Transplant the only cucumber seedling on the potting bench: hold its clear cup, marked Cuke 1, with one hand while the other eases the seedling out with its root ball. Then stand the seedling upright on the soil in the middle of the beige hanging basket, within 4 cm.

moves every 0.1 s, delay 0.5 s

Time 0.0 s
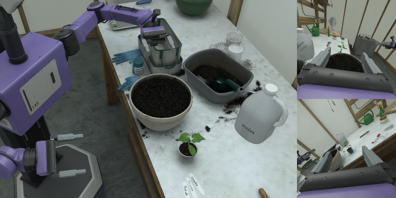C546 R452689371598507519515542410094e319711346 L512678482526507404404498474094e435697586

hold
R502501500499499501500
R505504501497498502500
R513510502494494504500
R522516504490490506500
R534524506486486509500
R544530509483484511500
R552535512481483512500
R557538515481483511500
R560538518483485509500
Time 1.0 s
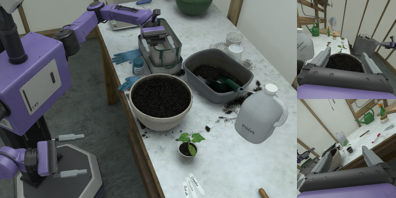C546 R454690371597510523517539409094e322706344 L512678482526507404404498474094e435697586

R562537521485486507500
R563536524487488506500
R562535526489490504500
R562534528491492503500
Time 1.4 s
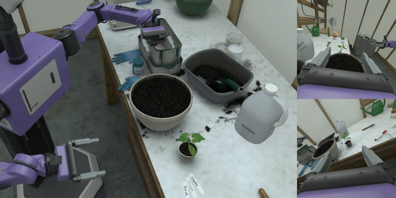C546 R468700374589527536530524408094e339683338 L512678482526507404404498474094e435697586

R561533528492494501500
R560531528493495501500
R559529527494496500500
R553525525496497499500
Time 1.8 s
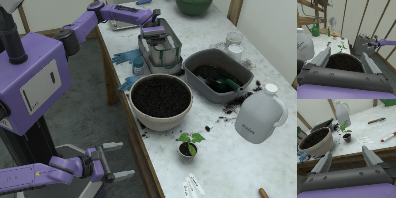C546 R488712381580541544543511410094e366676338 L512678482526507404404498474094e435697586

R545522522
R534516517498499498500
R523511511
R513506506
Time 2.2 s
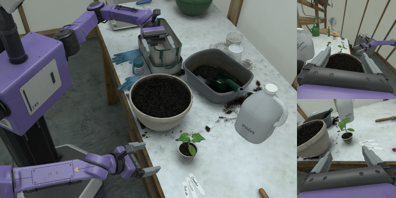C546 R507722391576547546550504413094e389680345 L512678482526507404404498474094e435697586

R506503502
hold
hold
R500500500
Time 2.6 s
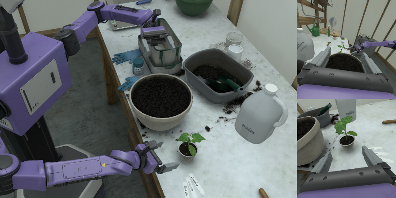C546 R522729398575547546552501415094e402686353 L512679482526507404404498474094e435697586

R502503501
R505506502500499500500
R511513505
R517518508500498500500
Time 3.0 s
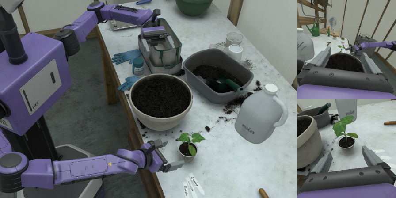C546 R524731399575547546552500415094e403687354 L512678482526507404404498474094e435697586

R521522511500497500500
R524522512
R523519512500498500500
R522516513
R521513513
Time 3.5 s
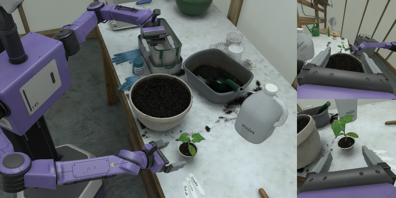C546 R527734401575547547553500415094e406691356 L512678482526507404404498474094e435697586

R521511513
R518509511
R513506508
R507503505
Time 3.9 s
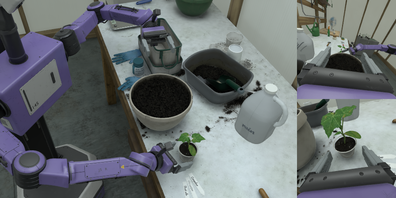C546 R535740405573547549556500417094e413699364 L512678482526507404404498474094e435697586

hold
hold
R500500500500500500497
R500500500500500500496
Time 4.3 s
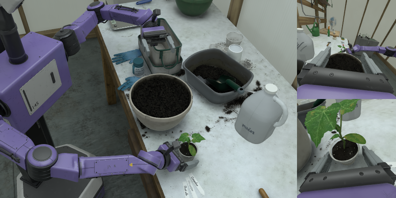C546 R541744409573547549556500417094e418703372 L512679482526507404404498474094e435697586

R500500500500500500497
hold
R500500500500500500497
hold
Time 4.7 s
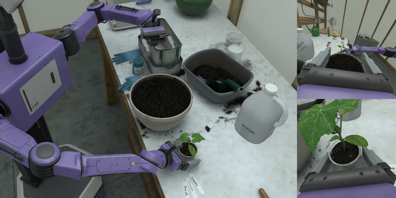C546 R541744409573547549555500417091e419703374 L512678482526507404404498474094e435697586

R500500500500500500497
hold
R500500500500500500497
hold
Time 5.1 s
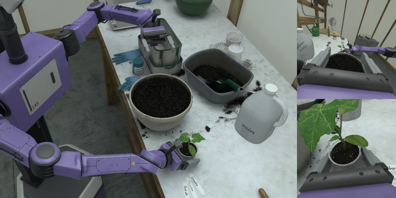C546 R541744409573547549555500417085e419703374 L512678482526507404404498474094e435697586

R500499499500500500497
hold
R500499500500500500497
R500500500
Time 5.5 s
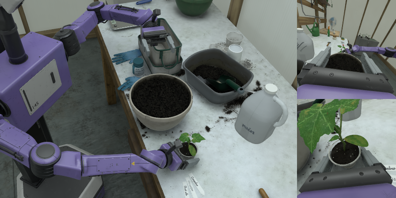C546 R541744409573547549555500417079e419703374 L512678482526507404404498474094e435697586

R500500500500500500497
hold
hold
hold
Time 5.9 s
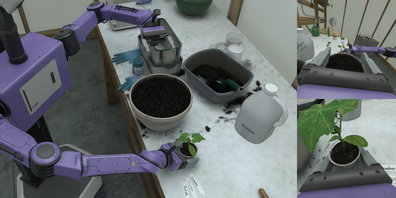C546 R541744409573547549555500417073e419703374 L512678482526507404404498474094e435697586

R500496500
R499489500
R497478500500498500500
R492468499500496500500e496478489 L499500499
R477466499500487500500 L497501496499501500500
R460469498500478500500 L493502490
R446475497500470500500 L487505480497503500500
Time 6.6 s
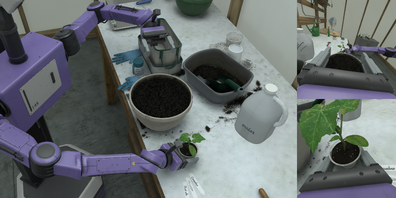C546 R541744409573547549555500417072e419703374 L512678482526507404404498474094e435697586

R439478496501466500500 L480508468496504500500
R436480496501465500500 L472513455495506500500
R436482496501464500500 L466516446495507500468
R435482495500464500500 L461518439496507500500
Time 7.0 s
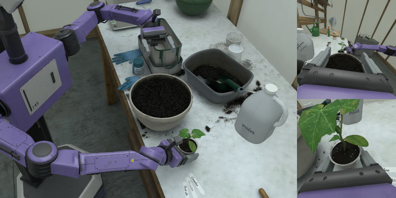C546 R538734409570547554561500421072e416697368 L512679482526507404403498474094e435697586

R435482494500464500500 L458518436497507500460
R434482493500464500500 L457519435499506499460
R434481493501464501500 L456519435501505499464
R434482492501464501500 L456520435504503499500
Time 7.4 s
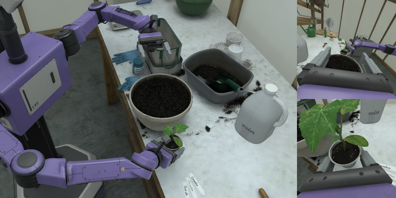C546 R519728408546547575585500447072e409695359 L505681471521502402402497479094e439697585

R436482492501465501500 L456520435506502500500
R440483491500468500500 L457518436507501499500
R447485491500471500500 L459518438508500499500e539449441
R459488493500478501500 L464516446509499499500e530447440
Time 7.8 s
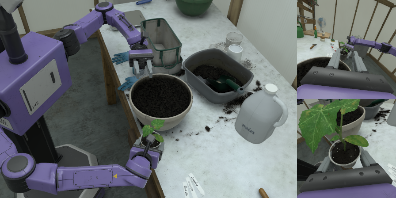C546 R498722405514548587599499484072e406692356 L492687450514499401401497487016e450694578

R472492496500484501500 L470514455509499499500e520449444
R485496498500491501500 L479510468507499499500e511462456
L485507479505499499500e506475470
L492504489
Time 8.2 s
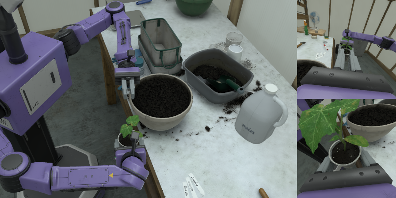C546 R478716402482547586598500521072e404687354 L479694428511505401401498489016e465683564

hold
hold
hold
L500499495500499500500
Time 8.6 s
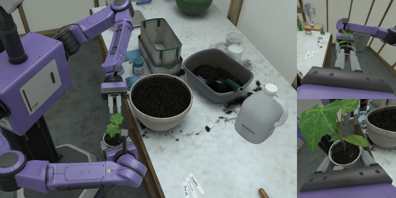C546 R469714400467547582593500538072e403685354 L470698414512514402401500488016e471669548

L501499489500498500500
L502500481
L503501477500498500500
L503503476
L503504477
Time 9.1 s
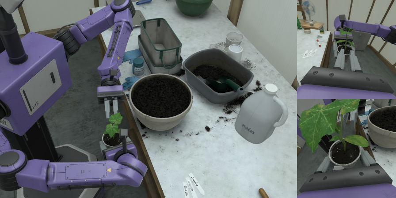C546 R469714401466547581592500538072e403685354 L468699412512515402401500487016e471668546

L502504480
L502504483
L502503485
L502503485
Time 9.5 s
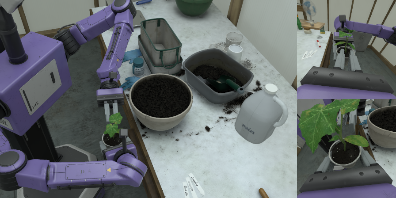C546 R469714400466547581592500538072e403685354 L469699406514516402401500485016e473666538

L501502486
L502502488
L501502490
L501501495500499500497
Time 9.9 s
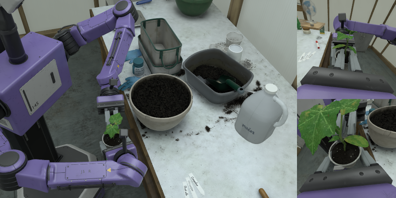C546 R469714400466547581592500538072e403685354 L470700399515515402401500485016e475667532

R500499500 L500500499500499501500
L500500501499499502497
L499499500499499504500
L500500500499499505497
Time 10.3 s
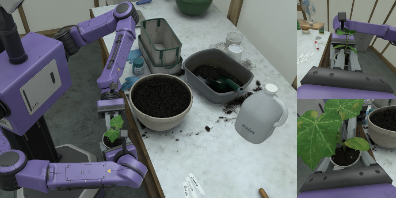C546 R469714400466547581592500538072e403685354 L471701395515516402401500485016e476667527

L500500500499499507500
L499500500499499507500
L499500500499500506500
hold
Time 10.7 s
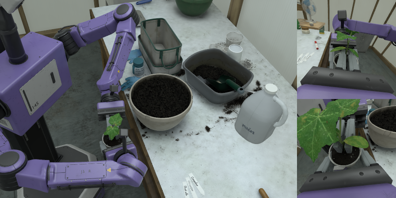C546 R469714401466547581592500538072e403685354 L471701394516515402401499484010e476667527

hold
hold
L499498500
L499495500
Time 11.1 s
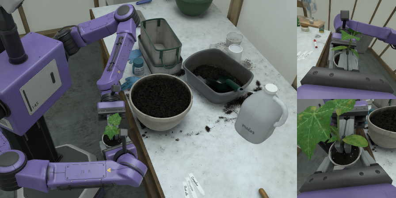C546 R469714400466547581592500538072e403685354 L471701394516515402402491483006e477669527

L499492500
L499487500
L500478500
L500468501
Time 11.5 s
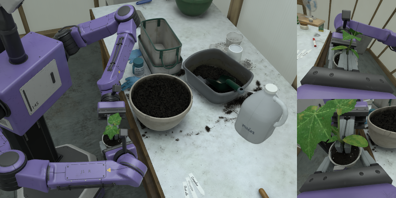C546 R469714400466547581592500538072e403685354 L471701394515515402402489483006e477669527

L500461501
L500459501e480466505
L500465500e482471503
L500474500e486478502
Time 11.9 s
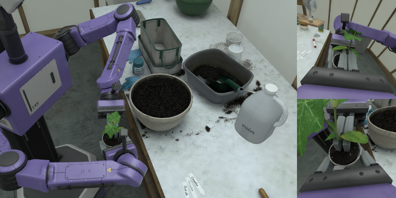C546 R469714401466547581592500538072e403685354 L471698394515515402402489483005e476666528

L500486500e492489501
R500500500500500500497 L500493500e497495501
R500500500500500500496 Le499499500
R500500500500500500508
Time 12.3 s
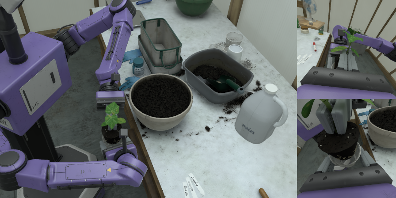C546 R469714401466547581592500538071e403685354 L471685395515515402402489483005e470657529

hold
R500500500500500500508 L500500500500500500497
hold
hold
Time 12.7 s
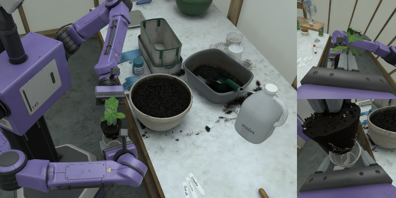C546 R469714401466547581592500538070e403685354 L471682394515515402402489483005e468654530

hold
hold
hold
L499499501500500500509
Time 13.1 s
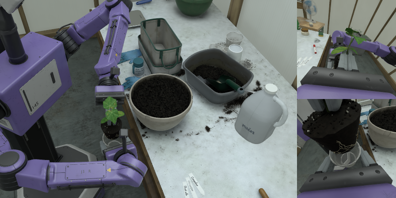C546 R469714400466547581592500538070e403685354 L471682394515515402402489483003e468654530

hold
hold
L500500500
hold
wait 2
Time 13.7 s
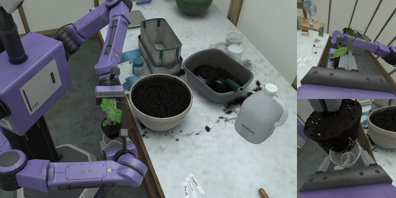C546 R469714400466547581592500538070e404685354 L471682395515515402402489483004e468654530

hold
R501501496 L503500504500498500500
R504503492 L507501509500495499500
R512506485500503500500 L515502519499490499500
R521510483500508500500 L523504528499484499500
R534513490500517500500 L533506539498478500500
R545515501500525500500 L539507548498473499500
R553515510500531499500 L544508555498470499500
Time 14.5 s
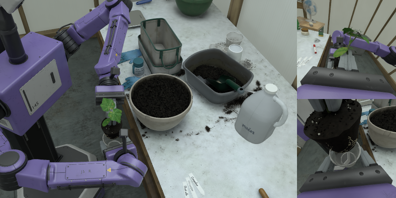C546 R469714400466547581592500538070e404685355 L471682395516515402402489482004e468653530

R558515513500534499500e498512498 L545508558498469499500
R559515513500536499500 L546508560498468499500
R559514512500536500500 L546509560498468499500e488496518
R559515512500536500500 L546509561498468499500e488495514
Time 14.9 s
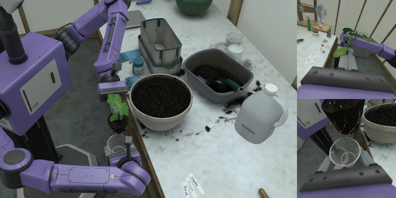C546 R476717396474547584596501529070e407689357 L479683404533514407407490466004e465652538

R558514511500536499500 L545509561498468499500
R558514511500536499500 L544508562498468499500
R557513510501536499500 L543509561498468499500
R557513510501536499500 L538512555498471499500
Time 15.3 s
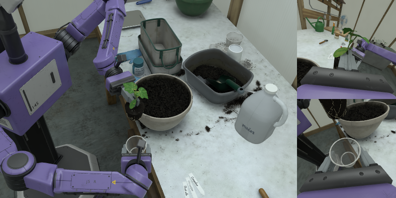C546 R494722400506548588600500493070e407693357 L493686423562511423423489437004e461652546

R556514509501535499500 L531516546498476499500
R553515508500533499500 L521523531499484499500
R548517507500528499500 L511528517499491500500
R539520507500520499500 L505528507
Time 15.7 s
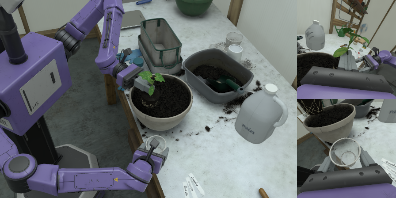C546 R513728404539548579590500456070e408696358 L507688443585509448449489415004e458651549

R530524506500512499500 L501523502
R520524504500506499500 L500517500e505500489
R512520503 L499512500
R506514502 L499508500
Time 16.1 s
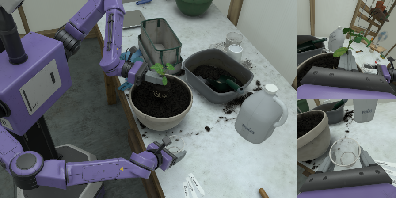C546 R530733407565548559567501426070e413697364 L516694457595507471472487405004e459650546

R502511501
L500501500
hold
hold
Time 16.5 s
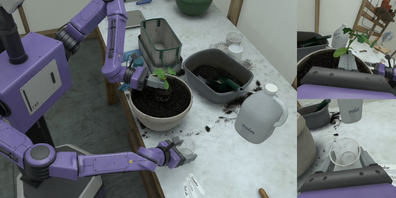C546 R540740409573547550556500417070e418701372 L517702458596507473474487404004e462651543

hold
hold
hold
hold
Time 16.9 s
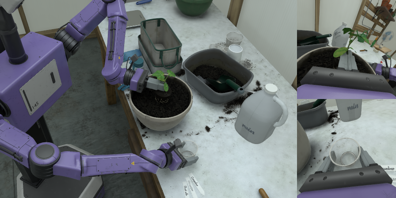C546 R541744409573547549556500417070e419703373 L517703458596507473474487404004e462651542

hold
hold
hold
hold
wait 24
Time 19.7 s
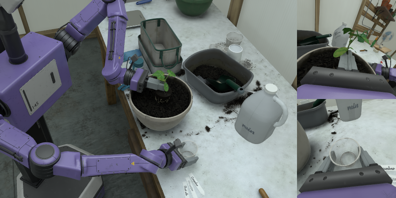C546 R541744409573547549556500417070e419703373 L517703458596507473474487404004e462651542

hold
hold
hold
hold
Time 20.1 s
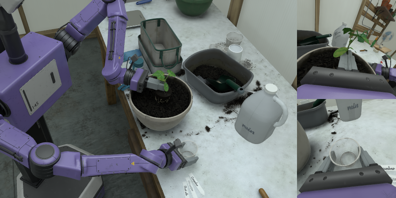C546 R541744409573547549556500417070e419703373 L517703458596507473474487404004e462651542

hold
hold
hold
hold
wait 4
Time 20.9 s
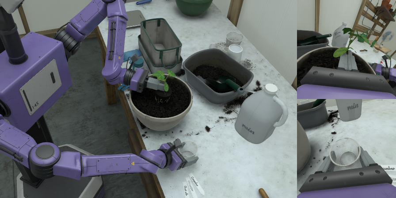C546 R541744409573547549556500417070e419703373 L517703458596507473474487404004e462651542

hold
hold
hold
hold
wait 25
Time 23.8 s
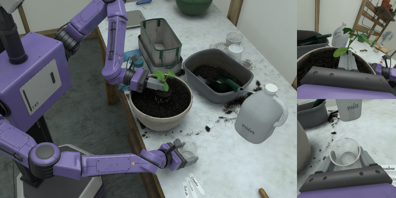C546 R541744409573547549556500417070e419703373 L517703458596507473474487404004e462651542

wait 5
R500500500500500500524 L499500499503500499510
L499501499505499498504
L499501500507490498497
R500500500 L498501502507480498503
L497501502508472499500
R499500498 L496501501508469500505
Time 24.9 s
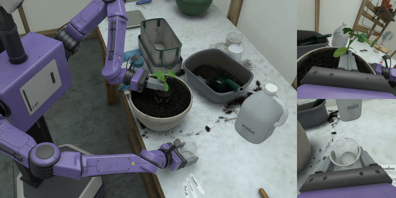C546 R541744409573547549556500417070e419703373 L517703458596507473474487404005e462651542

R496497497 L495501501506468500500
R491494495 L495501502503467500500
R482487489 L495500502501467500500
R473481483e476477464 L495500500500469500500
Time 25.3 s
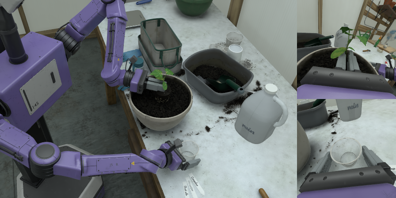C546 R541744410573547549556500417094e419703373 L517703459599507485485494401006e462646529

R465471476 L495500499500478500500
R460464475 L496500499
R462461476 L495500499
R466462481 L493499499
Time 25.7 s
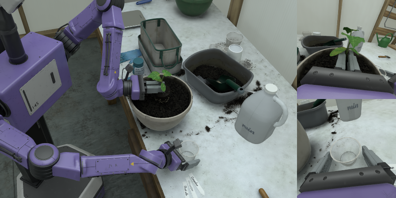C546 R540743409573547549556500417094e417702370 L516704459598506521521500402012e460644508

R475471486 L489499496
R483480490 L486499493499500501500
R491490494 L482497491498500505500
R496495497 L479494490496500508500
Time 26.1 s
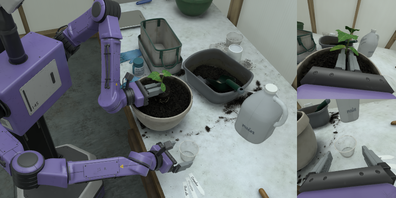C546 R529734401574546549555500417094e406692356 L514704459590506544544501410012e458645498

L475488489495500511500
L471481487494500513500
L467474485493500514500
L464469483493500515500
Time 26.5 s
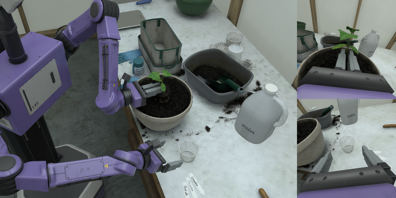C546 R521724396574547549556500417094e399686351 L511703457590507544544500410012e457644497

L465469484493500514500
L470473486495500512500
L478480490496500509500
L486487494498500506500
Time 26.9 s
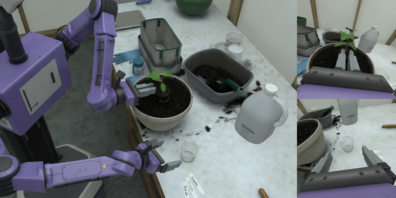C546 R520724396573547549556500417094e399686350 L503699454588520543544500410012e455641500

L493493496
hold
hold
hold
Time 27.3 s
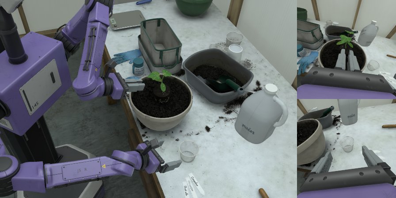C546 R520724395573547549556500417094e399686350 L492690448584537541544500410012e451637503

L500500501
hold
hold
hold
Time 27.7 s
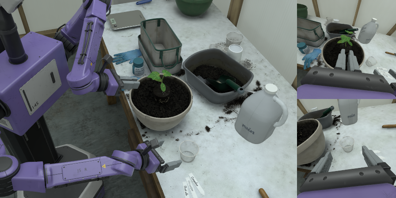C546 R520724395573547549556500417094e399686350 L489687447582540540543500410012e451637504

hold
hold
hold
hold
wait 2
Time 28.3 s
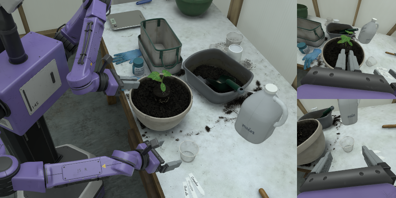C546 R520724395573547549556500417094e399686350 L489687447582540540543500410012e451637504

hold
hold
hold
hold
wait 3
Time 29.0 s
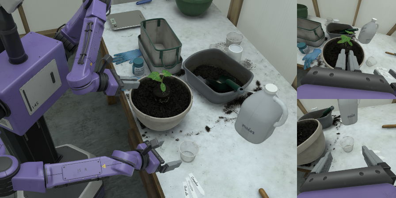C546 R520724395573547549556500417094e399686350 L489687447582540540543500410012e451637504

hold
hold
hold
hold
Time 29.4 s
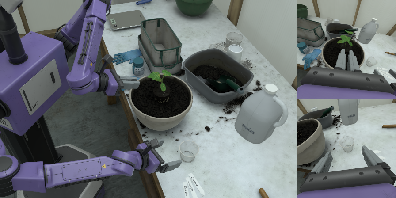C546 R520724395573547549556500417094e399686350 L489687447582540540543500410012e451637504

hold
hold
hold
hold
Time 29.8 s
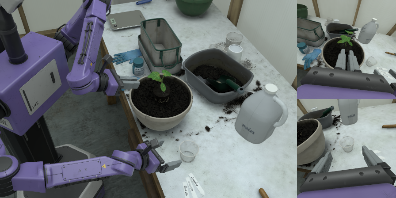C546 R520724395573547549556500417094e399686350 L489687447582540540543500410012e451637504

done
